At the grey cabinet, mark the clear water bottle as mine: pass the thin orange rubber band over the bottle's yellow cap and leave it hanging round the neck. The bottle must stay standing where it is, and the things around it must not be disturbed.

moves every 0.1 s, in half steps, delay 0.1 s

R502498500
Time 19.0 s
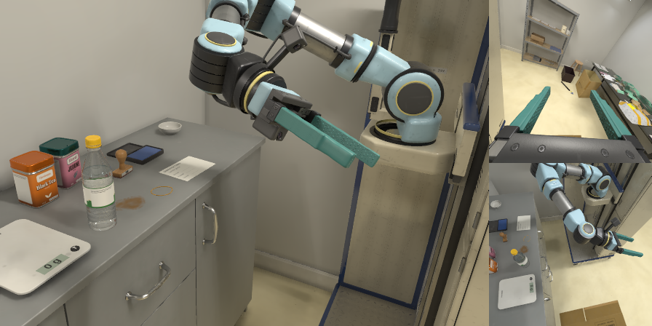C524 R536544358571529436444468424080e502510487

R495500507502502500500
R487502516506506497497
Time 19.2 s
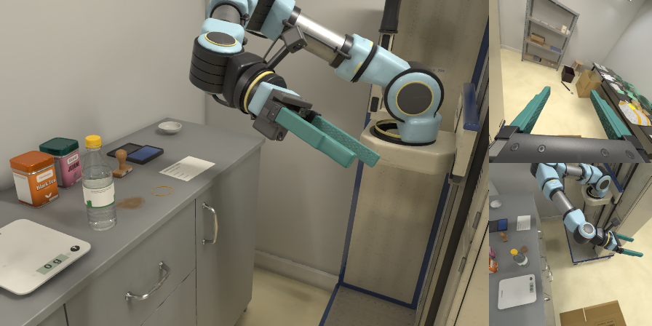C524 R536544358571529436444468424080e502510487

R476504526511512492500
R467506534515516491500
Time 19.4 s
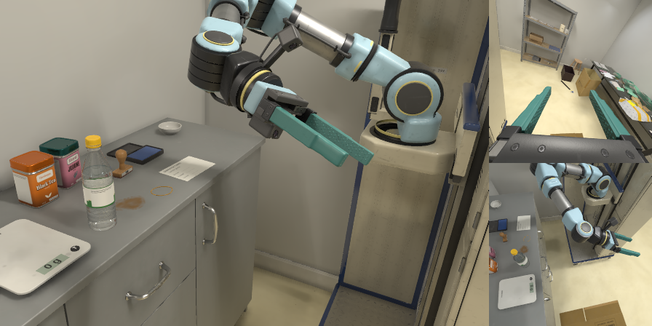C524 R534545360569529434441471425077e503509489

R458508541517520491500
R451510549518524489495
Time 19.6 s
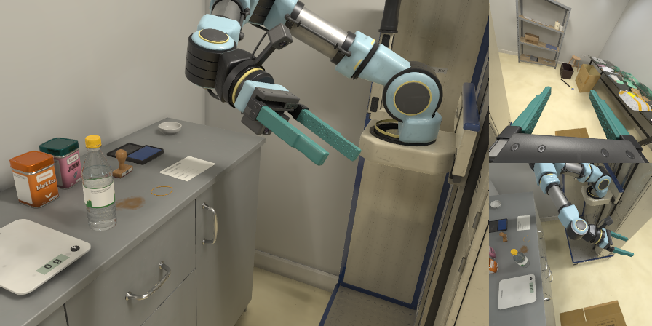C524 R529546364566531431435478427077e505506493

R448512555520526486500
R449512557520528486500e535470549
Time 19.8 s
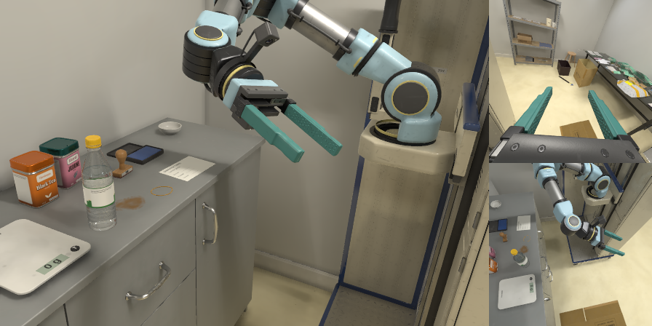C524 R524547370560533428427486433072e508503498

R448514555520528486500e536470545
R449514557520528486495e539468540
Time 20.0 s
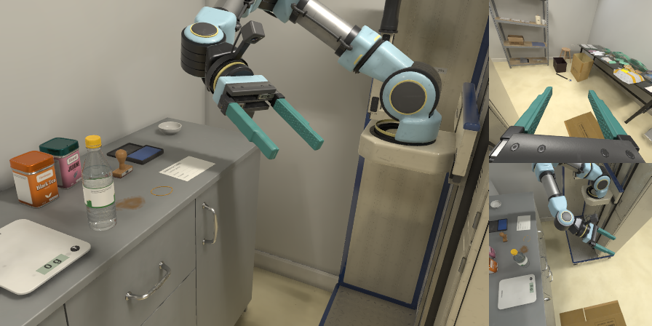C524 R518549376554536424420495441072e512500504

R451514557520528488500e542466535
R451514557518530489500
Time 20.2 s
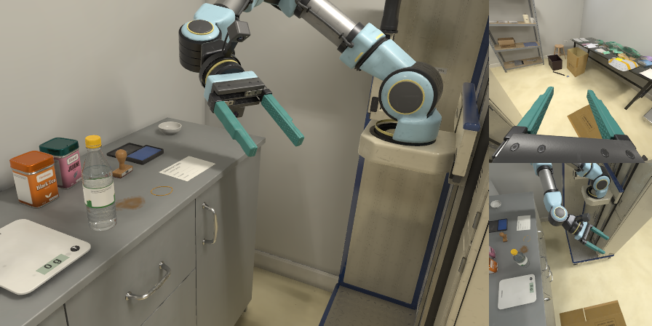C524 R512550382548540421414504450067e516496508

R451516557518530489500
R453516557516530489495
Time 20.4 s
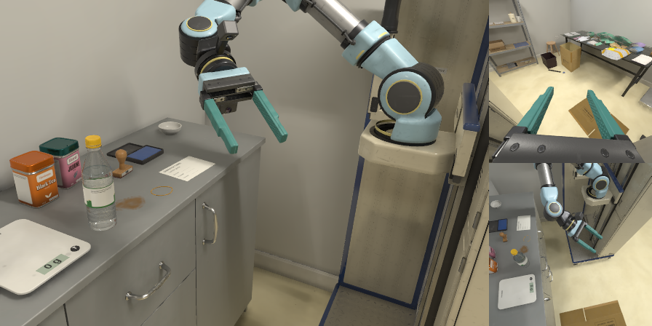C524 R506552388540543419409511461067e521493512

R455516556516532489500
R455516558517532491497
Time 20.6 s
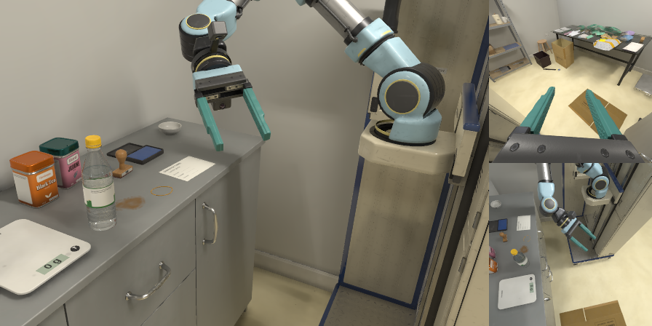C524 R501554395532547418405517473062e525489515

R457518558517532491500
R459518558515532491497
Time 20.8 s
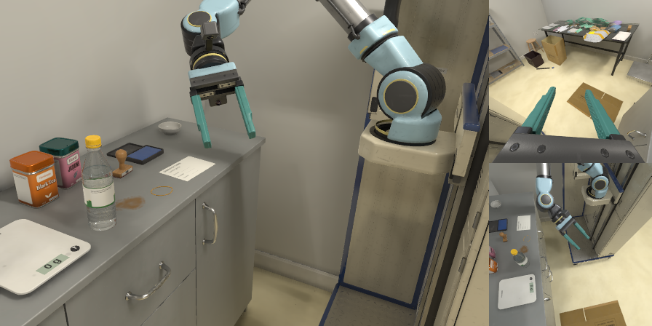C524 R495556401523551418403522486059e530485516

R457518558515532491500e536474506
R459518558515534491497
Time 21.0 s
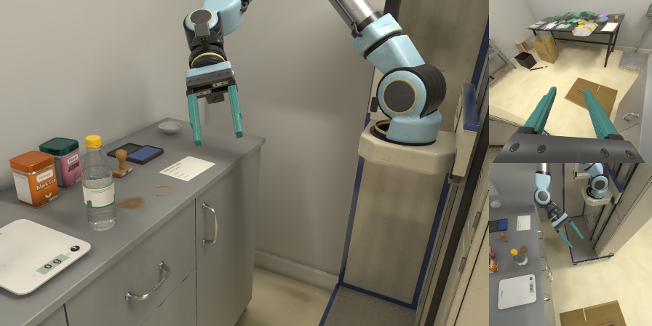C524 R491558407515555418403525499056e535481517

R461520559515534493500
R463520559513534494497
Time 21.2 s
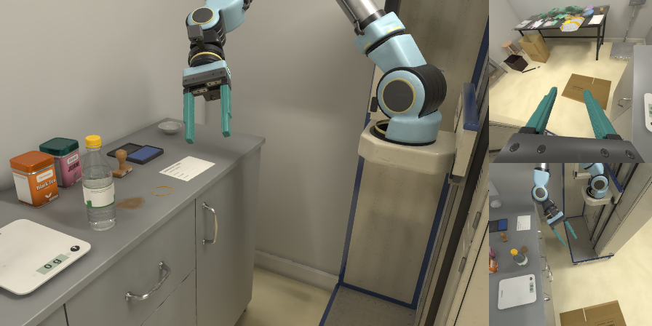C524 R486561414506560420405528514053e538478517

R463520559513534494500
R463520559513534494497
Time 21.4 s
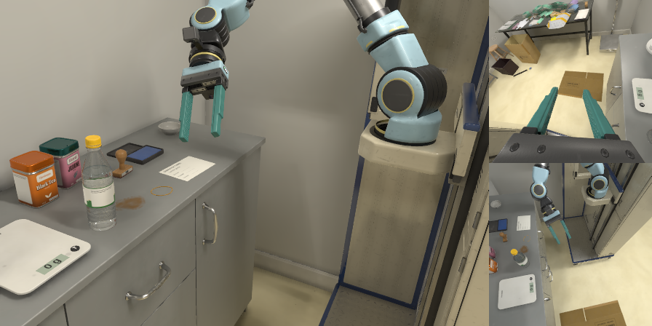C524 R481563420497563423408529527050e542475517

R465522559513534494500
R468524560513534494497
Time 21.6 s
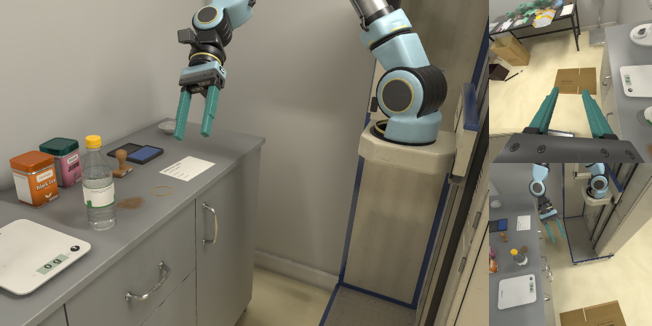C524 R477565427489567427414530540047e545473515

R468524562513534496500
R470524562513536496497
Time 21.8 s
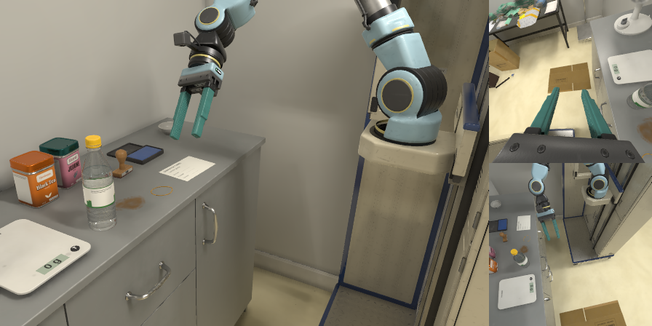C524 R473568433481571432420529553044e548470513

R471524560512536496500e513486482
R474526561512534496496e509488482
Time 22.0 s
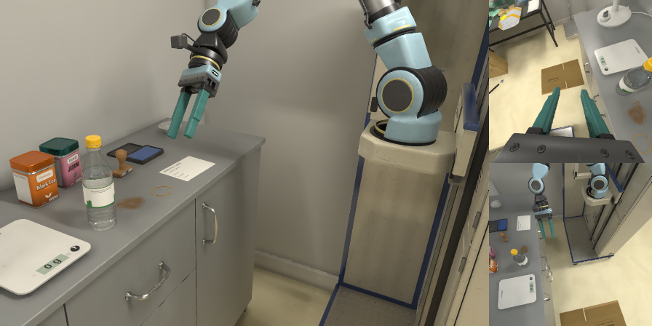C524 R470571440474574439429528565041e550468511

R474526563513534496500e504486477
R476526561513536496496e502488473
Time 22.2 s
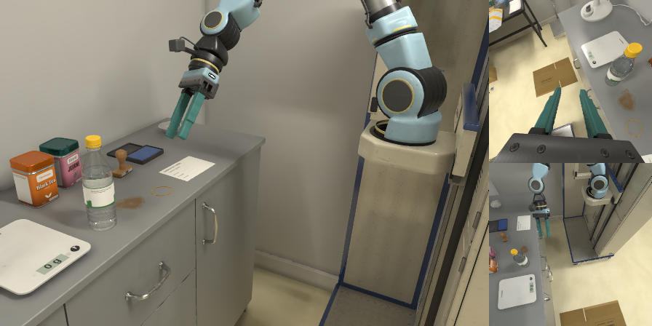C524 R467574447467577446439526574037e551467509

R478528563512536498500e499490472
R478530563512536498496e495492468
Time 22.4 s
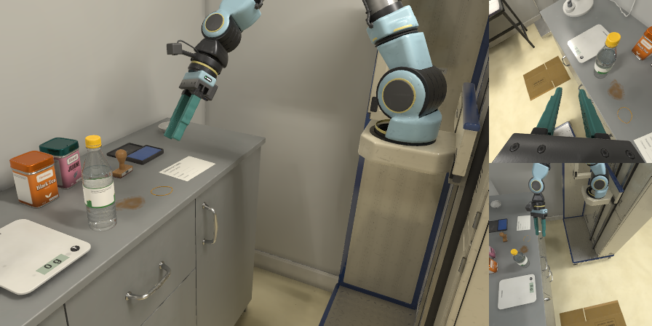C524 R464577454461580455450523583033e551466507

R480532564512536498500e488494467
R482534564512534498496e484496464
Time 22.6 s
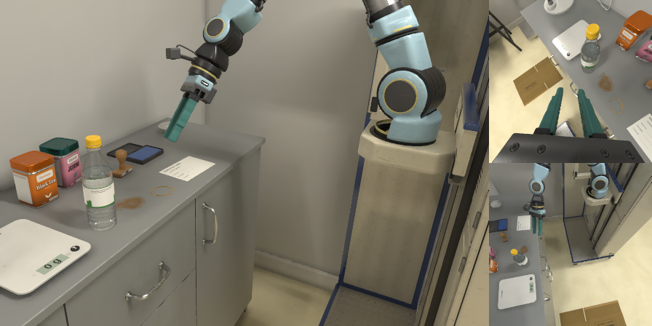C524 R461581461456582464462520590029e550465504

R485536565514534498500e480500463
R487538567514536498496e475502462
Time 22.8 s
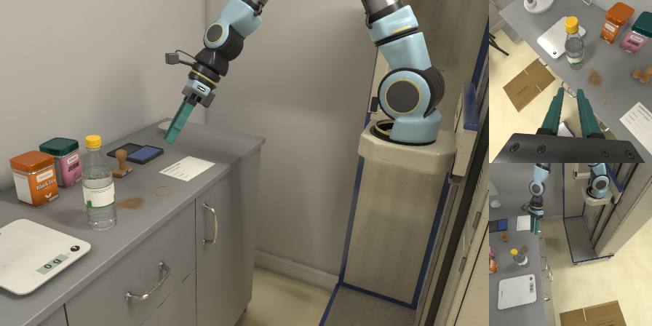C524 R459585468453584473474516595025e548465500

R489542569512536500500
R492548570512536500500
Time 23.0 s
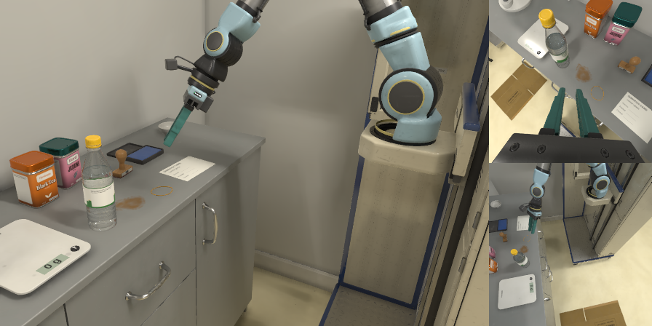C524 R457589475450585484488512599021e546465497

R494554572512536498500
R498558571512534498500
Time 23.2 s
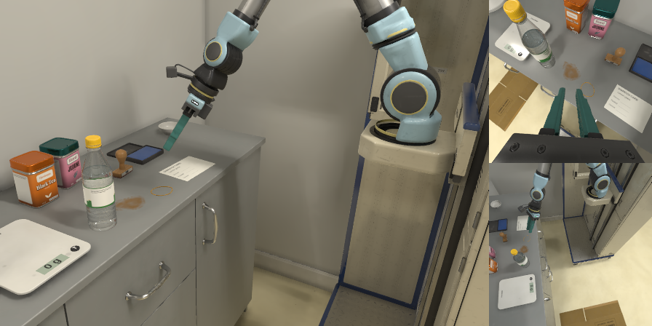C524 R456595483449586494502508600021e542467494

R501560567510528500500
R504560558508522501500
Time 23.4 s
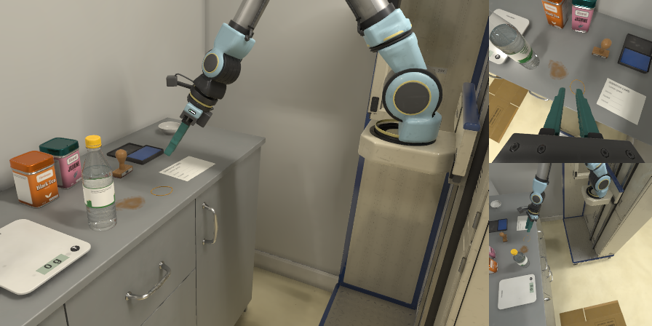C524 R456602491449586504514504599021e536470491

R506554548506516499500
R506546536504510499500
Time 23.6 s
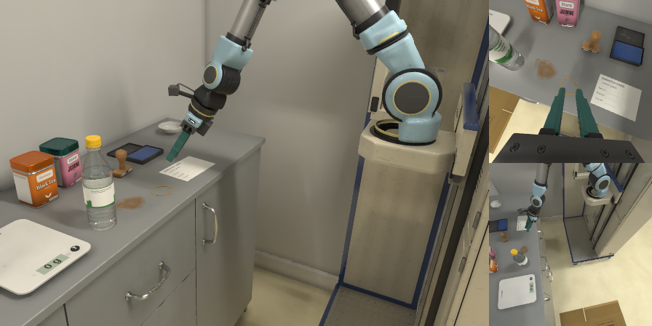C524 R456608497450586510521501598021e532474493

R504536526
R503526518500502500500
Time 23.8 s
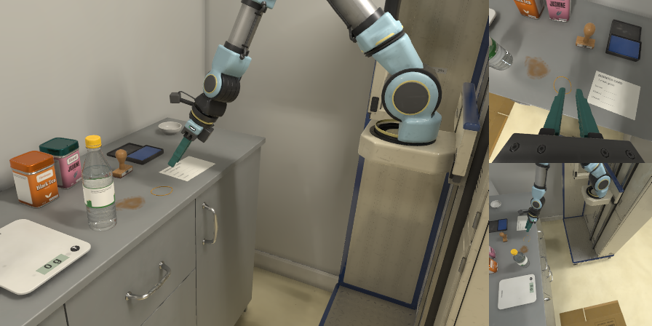C524 R456613501450586512524500597021e528477496

R504514510
R503504504
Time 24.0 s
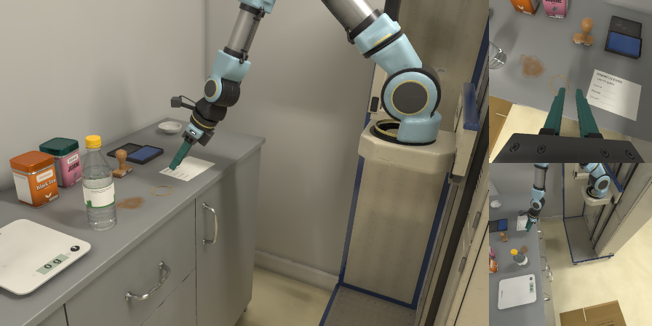C524 R456616502450586512525500597021e527480499

hold
hold
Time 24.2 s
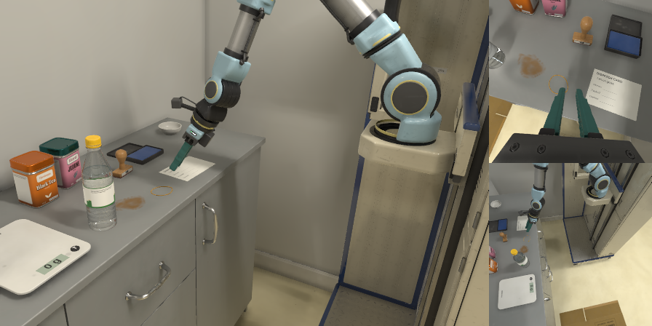C524 R457616503450586512525500597021e526480500

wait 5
R496508501
R490520500
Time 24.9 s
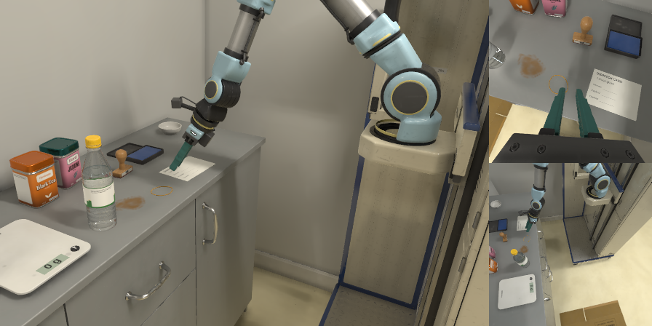C524 R457616503450586512525500597021e526480500

R486532498
R484536499
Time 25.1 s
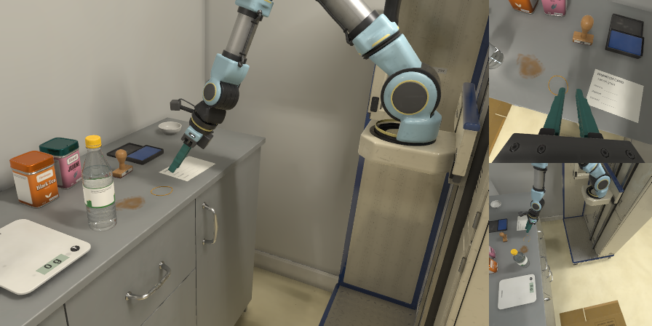C524 R455618503450586512525500597021e524482501

R484536499
R488532498
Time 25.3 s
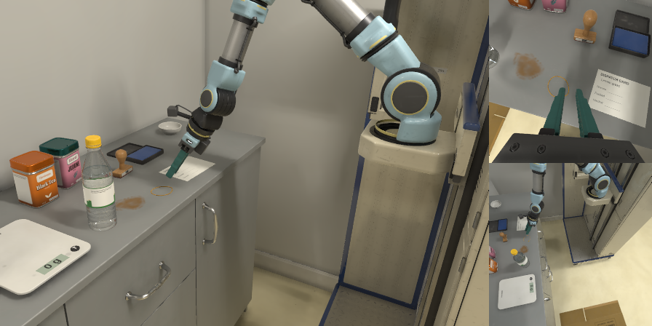C524 R453623503450586512525500597021e521486502

R490526500
R494522501
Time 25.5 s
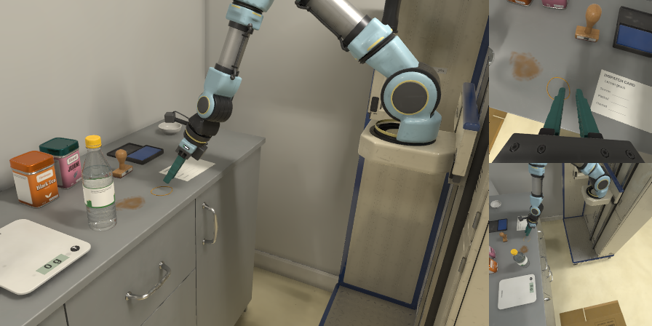C524 R452626502450586512525500597021e519490503

R496518501
R498512500
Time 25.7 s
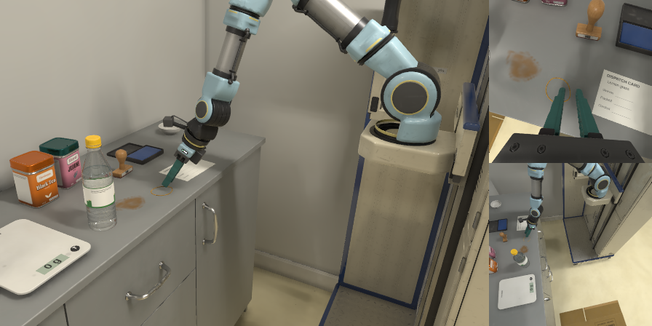C524 R451629502450586512525500597021e517492504

hold
hold
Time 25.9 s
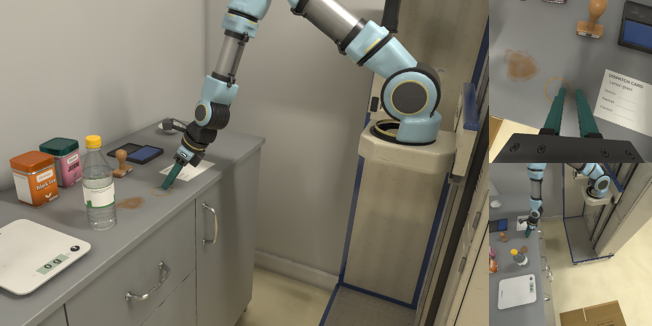C524 R450631502450586512525500597021e516493505

R502502502500500500479
hold
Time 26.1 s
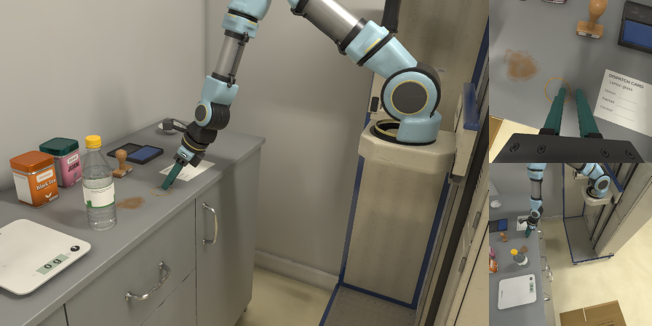C524 R450631502450586512525500597021e516493505

hold
hold
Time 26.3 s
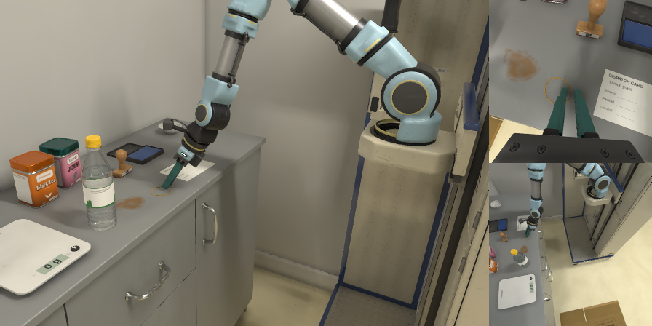C524 R451631502450586512525500597010e516493505

R500502500
hold
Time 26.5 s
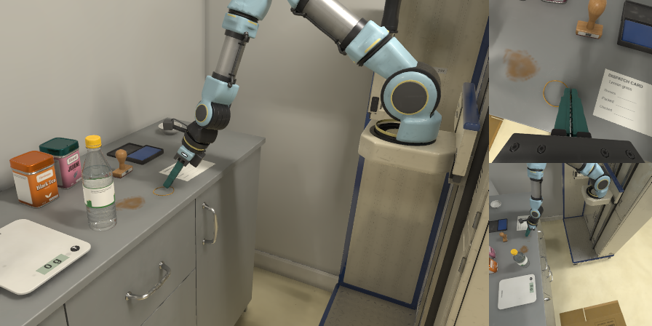C524 R451631503450586512525500597001e516493505

hold
hold
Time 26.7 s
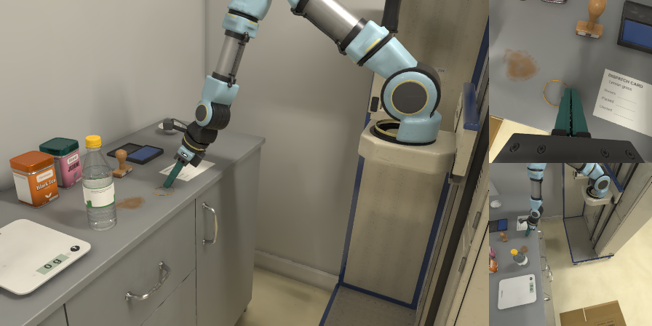C524 R451631503450586512525500597001e516493505

R497480496
R497456494
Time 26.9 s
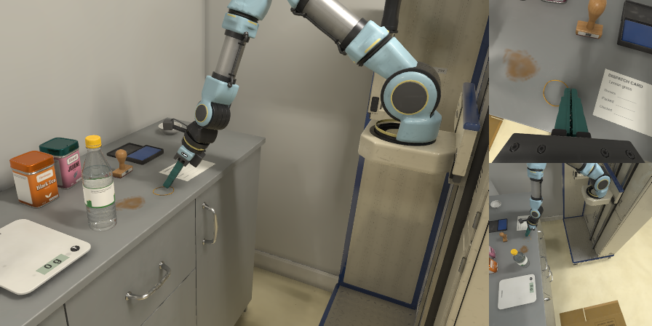C524 R451631503450586512525500597001e516493505

R492440487
R488436478
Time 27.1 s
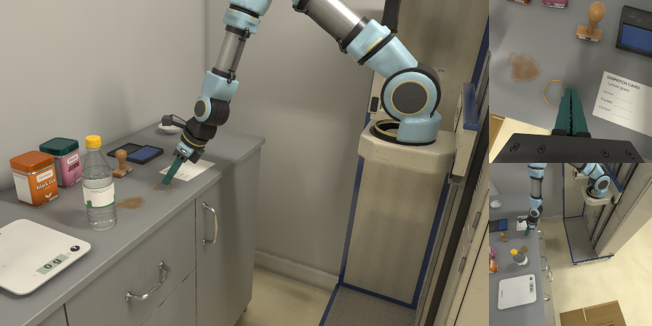C524 R450626502450586512525500597001e518490502

R486442478
R489454484
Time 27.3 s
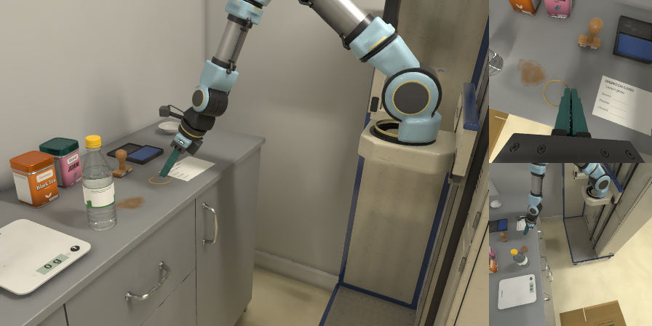C524 R449619500450586512524500597001e521485497

R494476491
R499492496
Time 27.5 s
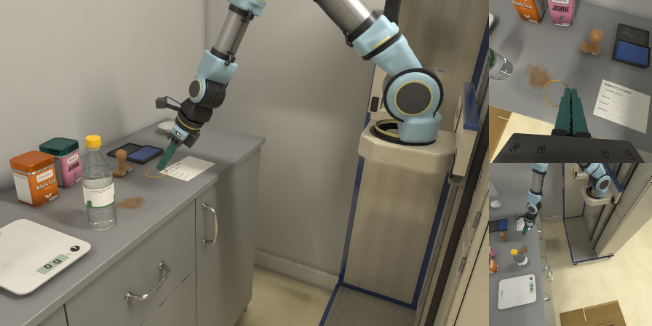C524 R447614498450586512525500597001e523481492

hold
hold
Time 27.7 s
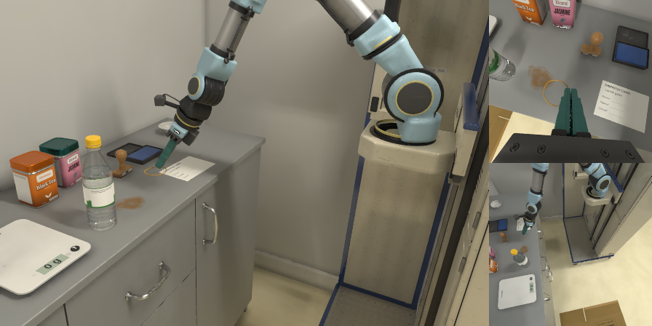C524 R447613497450586512525500597001e523481490

R494480491
R487460482500496502500
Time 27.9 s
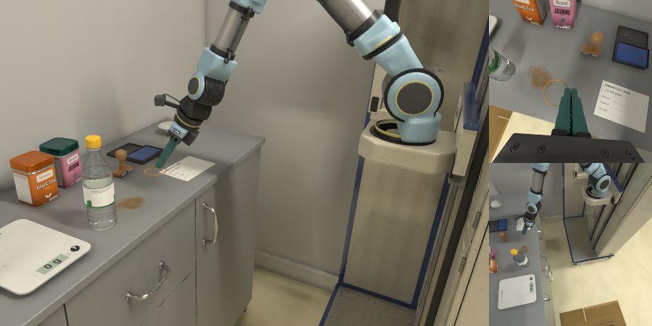C524 R447613497450586512525500597001e523481490

R481444473502494502500
R478434467500494500500
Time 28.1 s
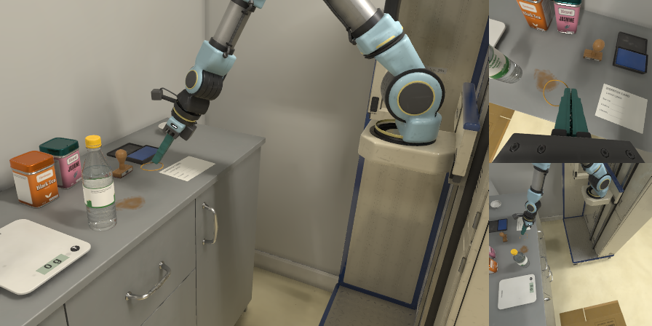C524 R445608495450586512523500597001e525478487

R470418456500492502500
R468408457500492502500
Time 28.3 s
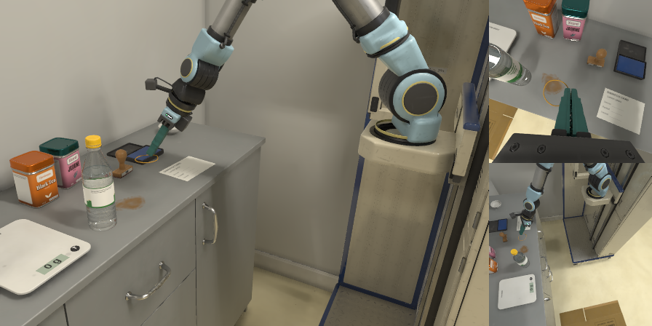C524 R443600490449585510520500598001e527475478

R467406451500492502500
R468408453500492502500e536488423
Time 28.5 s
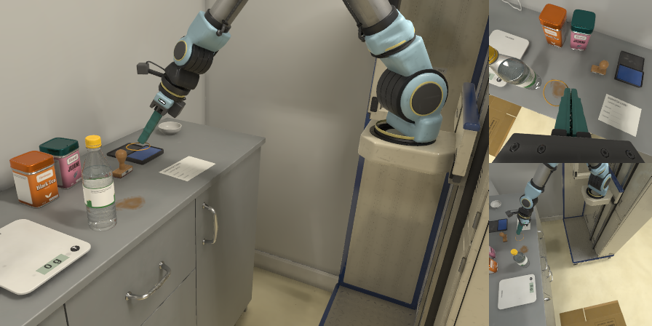C524 R439590485448585508517501599001e532472466

R466412453502492502500e529490444
R465422451502490502500e521496456
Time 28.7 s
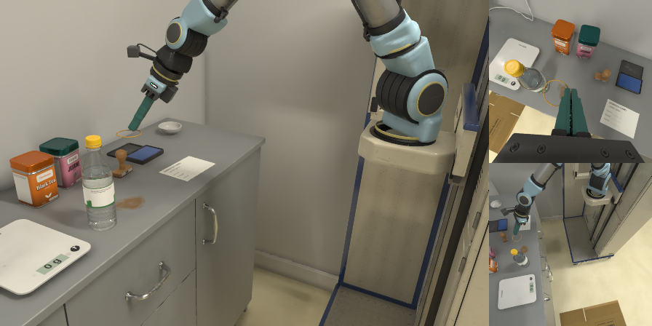C524 R435580480447585507514501599001e536470457

R462446445500490502500
R460468446500490502500
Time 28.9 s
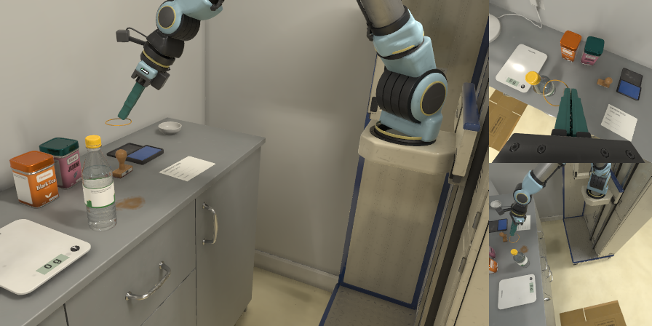C524 R431572474447584505510500600001e538470452

R465490451500490502500
R470500456500492502500
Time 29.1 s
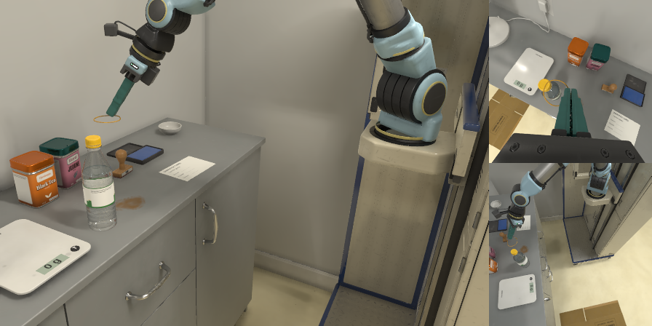C524 R427569468446584503506500600001e538471449

R476504467500494502500
R484506476
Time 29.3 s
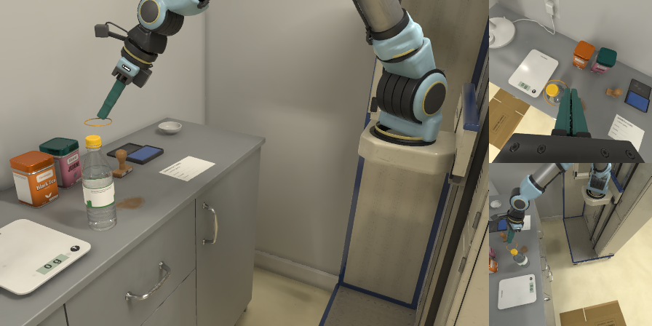C524 R424570463446584502503500600001e536473447

R492502489498498502500
hold
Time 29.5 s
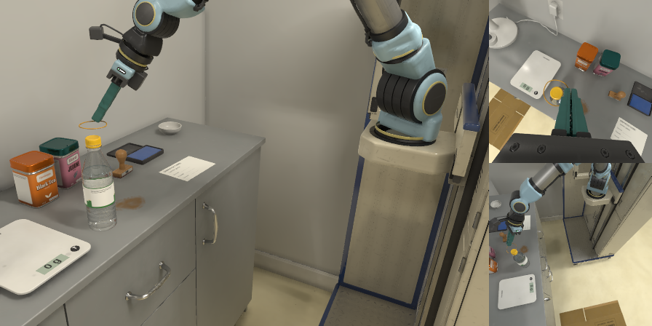C524 R423571461445584501502500600001e535474445

hold
hold
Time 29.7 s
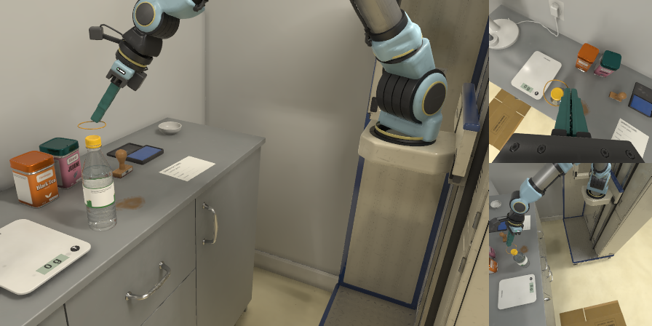C524 R422571461445583501502500600001e535474446

hold
R500510502
R501520504
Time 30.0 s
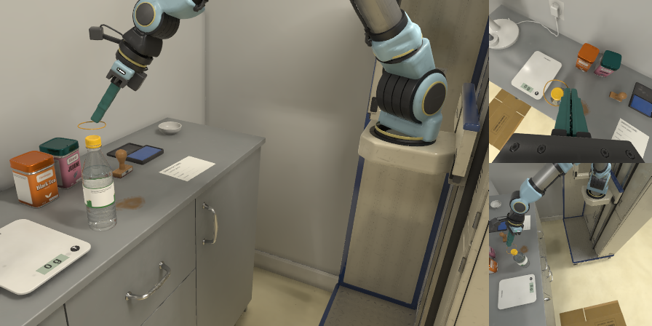C524 R422571461445583501502500600001e535474446

R501524504
R500524502
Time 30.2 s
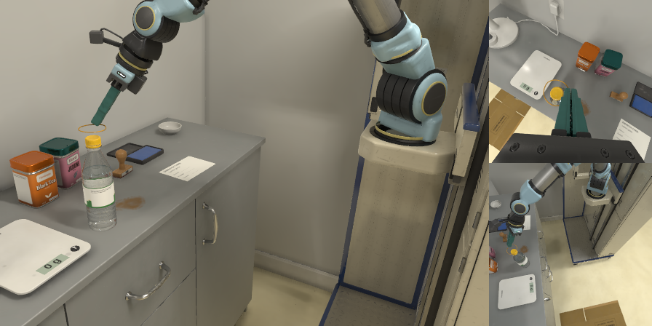C524 R422573461445583501502500600001e534475447

R500524500
R500524502
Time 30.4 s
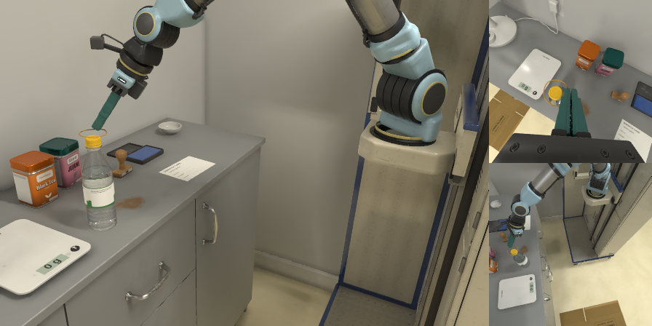C524 R422576461445583501502500600001e533476447

R502524500
R502526500
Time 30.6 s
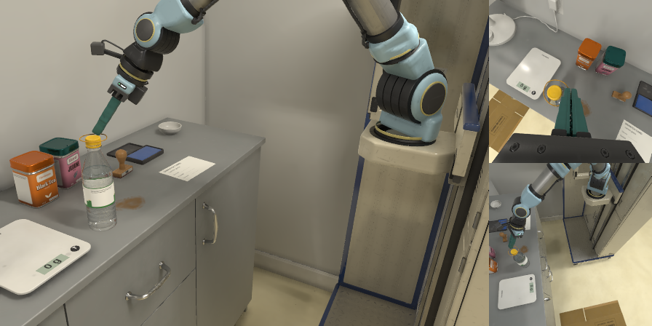C524 R422579461445583501502500600001e531476448

R500522502
R500518500
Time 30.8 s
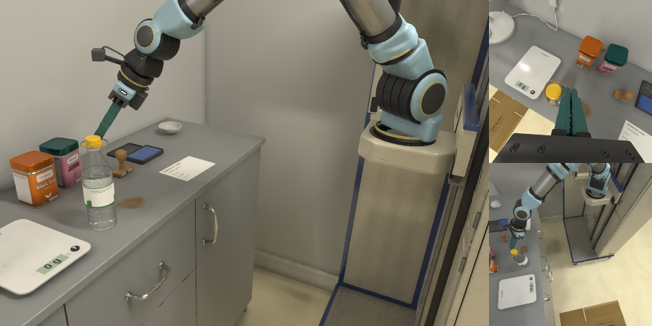C524 R422582461445583501502500600001e530477448

R502510500
hold
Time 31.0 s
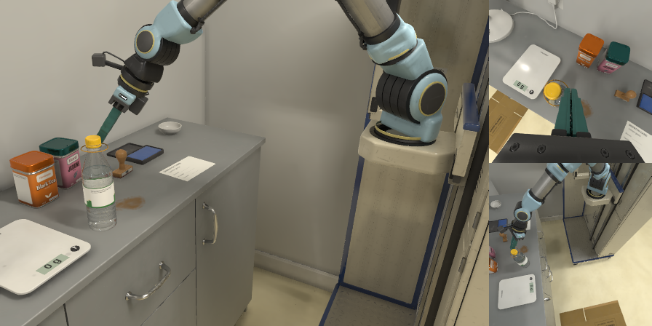C524 R422584461445583501502500600001e529478449

hold
hold
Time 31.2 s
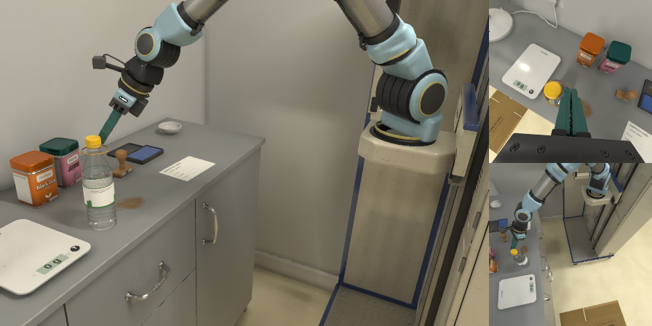C524 R422585461445583501502500600001e529478449

hold
R500498502500500500510
R500498502500500500507
hold
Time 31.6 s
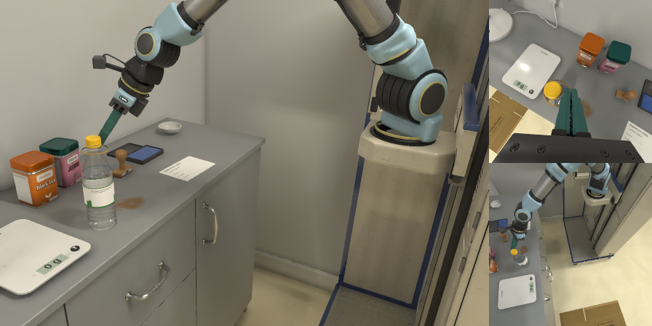C524 R422585461445583501502500600003e529478449

hold
R502496502
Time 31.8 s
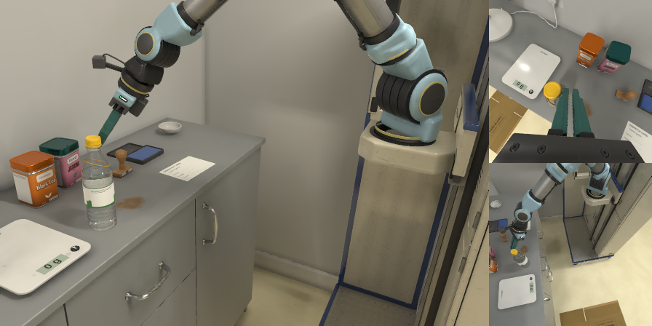C524 R422585461445583501502500600006e529478449

R503484504
R506472509
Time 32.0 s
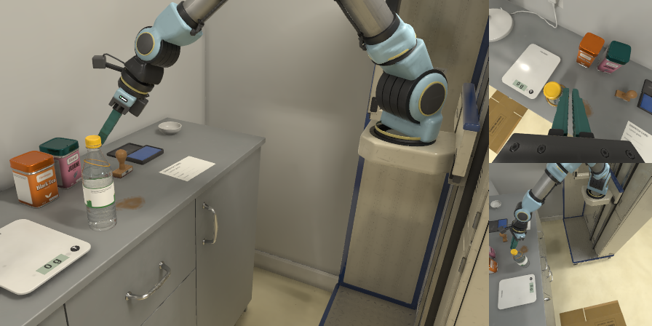C524 R422584461445583501502500600006e529478449

R509458515
R514448520
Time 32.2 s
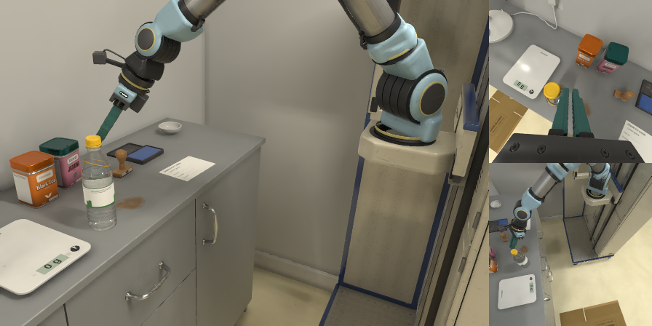C524 R423582462445583501502500600006e530477449

R521442529
R529442540500500500540
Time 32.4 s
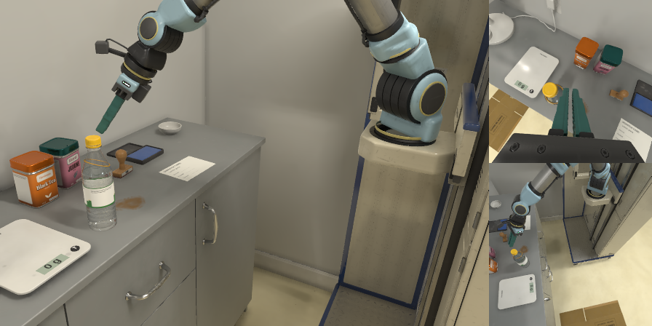C524 R424576464445583501502500600006e533474450

R532450543500500500540
R534460543500500498540
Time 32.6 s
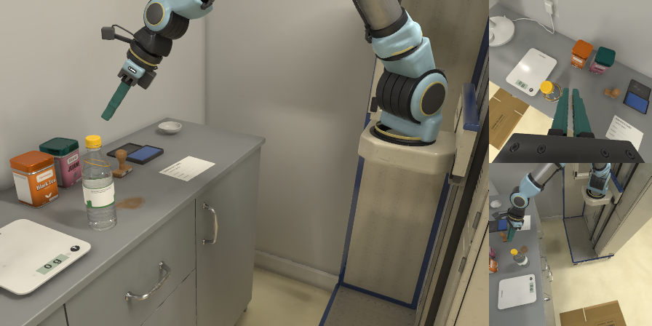C524 R427570469445583501502500600011e537471452

R529466538502500500540
R526472532500500500540
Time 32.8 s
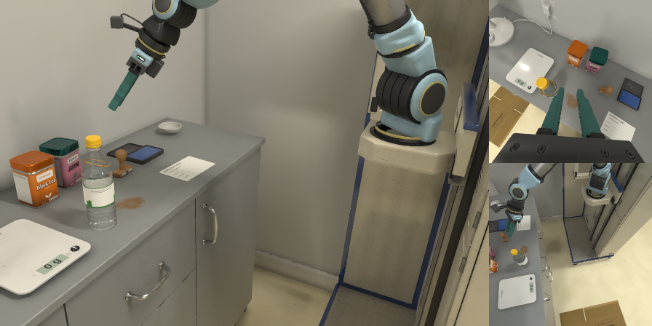C524 R430565473445583501502500600029e541467454

R520478523500500500540
R515482520500500500533
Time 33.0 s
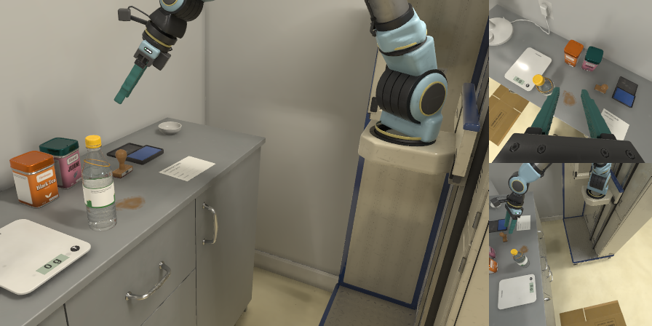C524 R433562477445583501502500600047e544465456

hold
R503496506
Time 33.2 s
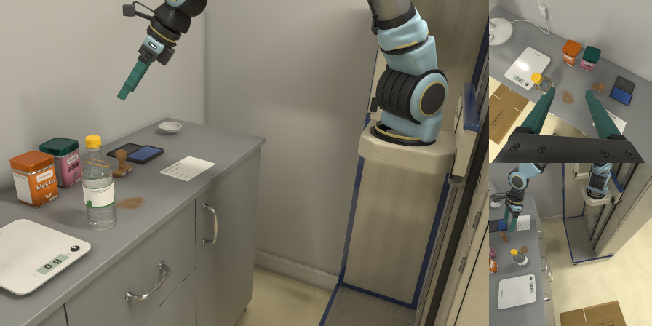C524 R435561479445583501502500600065e546464458

hold
hold
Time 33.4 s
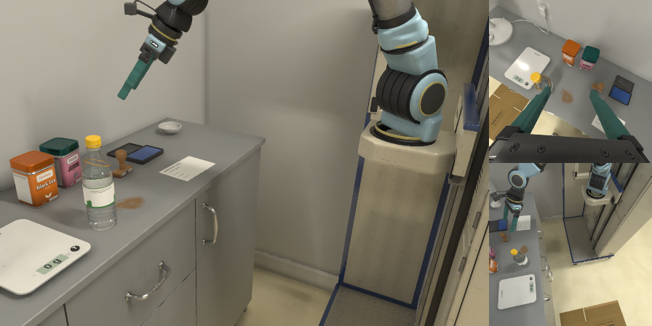C524 R435560480445583501502500600080e546464458

hold
hold
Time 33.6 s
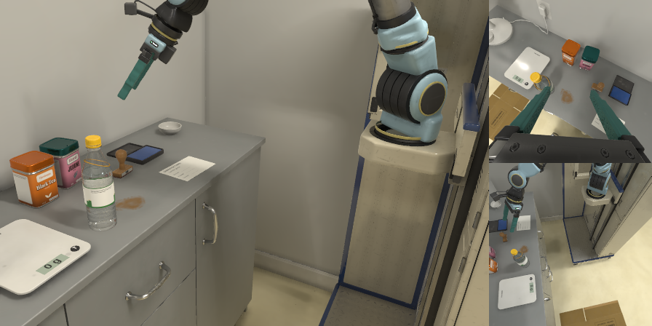C524 R435560480445583501502500600080e546464458

hold
hold
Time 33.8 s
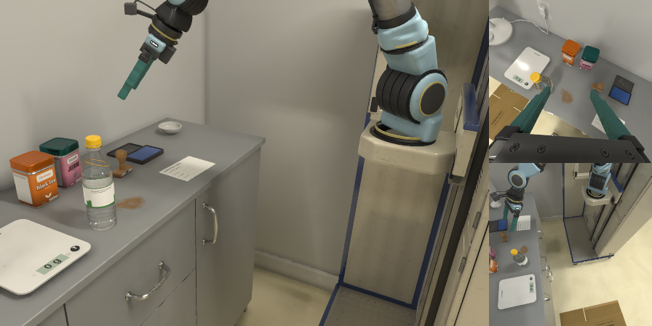C524 R435560480445583501502500600080e546464458

hold
hold
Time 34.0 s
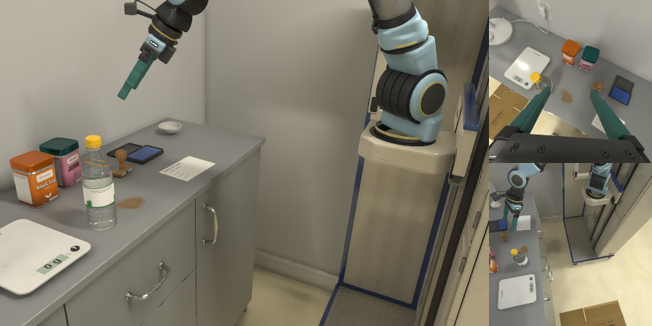C524 R435560480445583501502500600080e546464458

hold
hold
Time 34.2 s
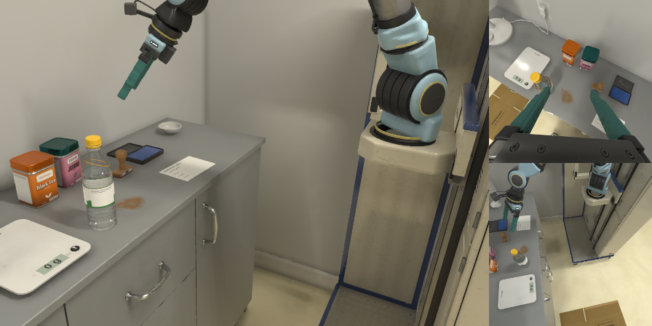C524 R435560480445583501502500600080e546464458

done
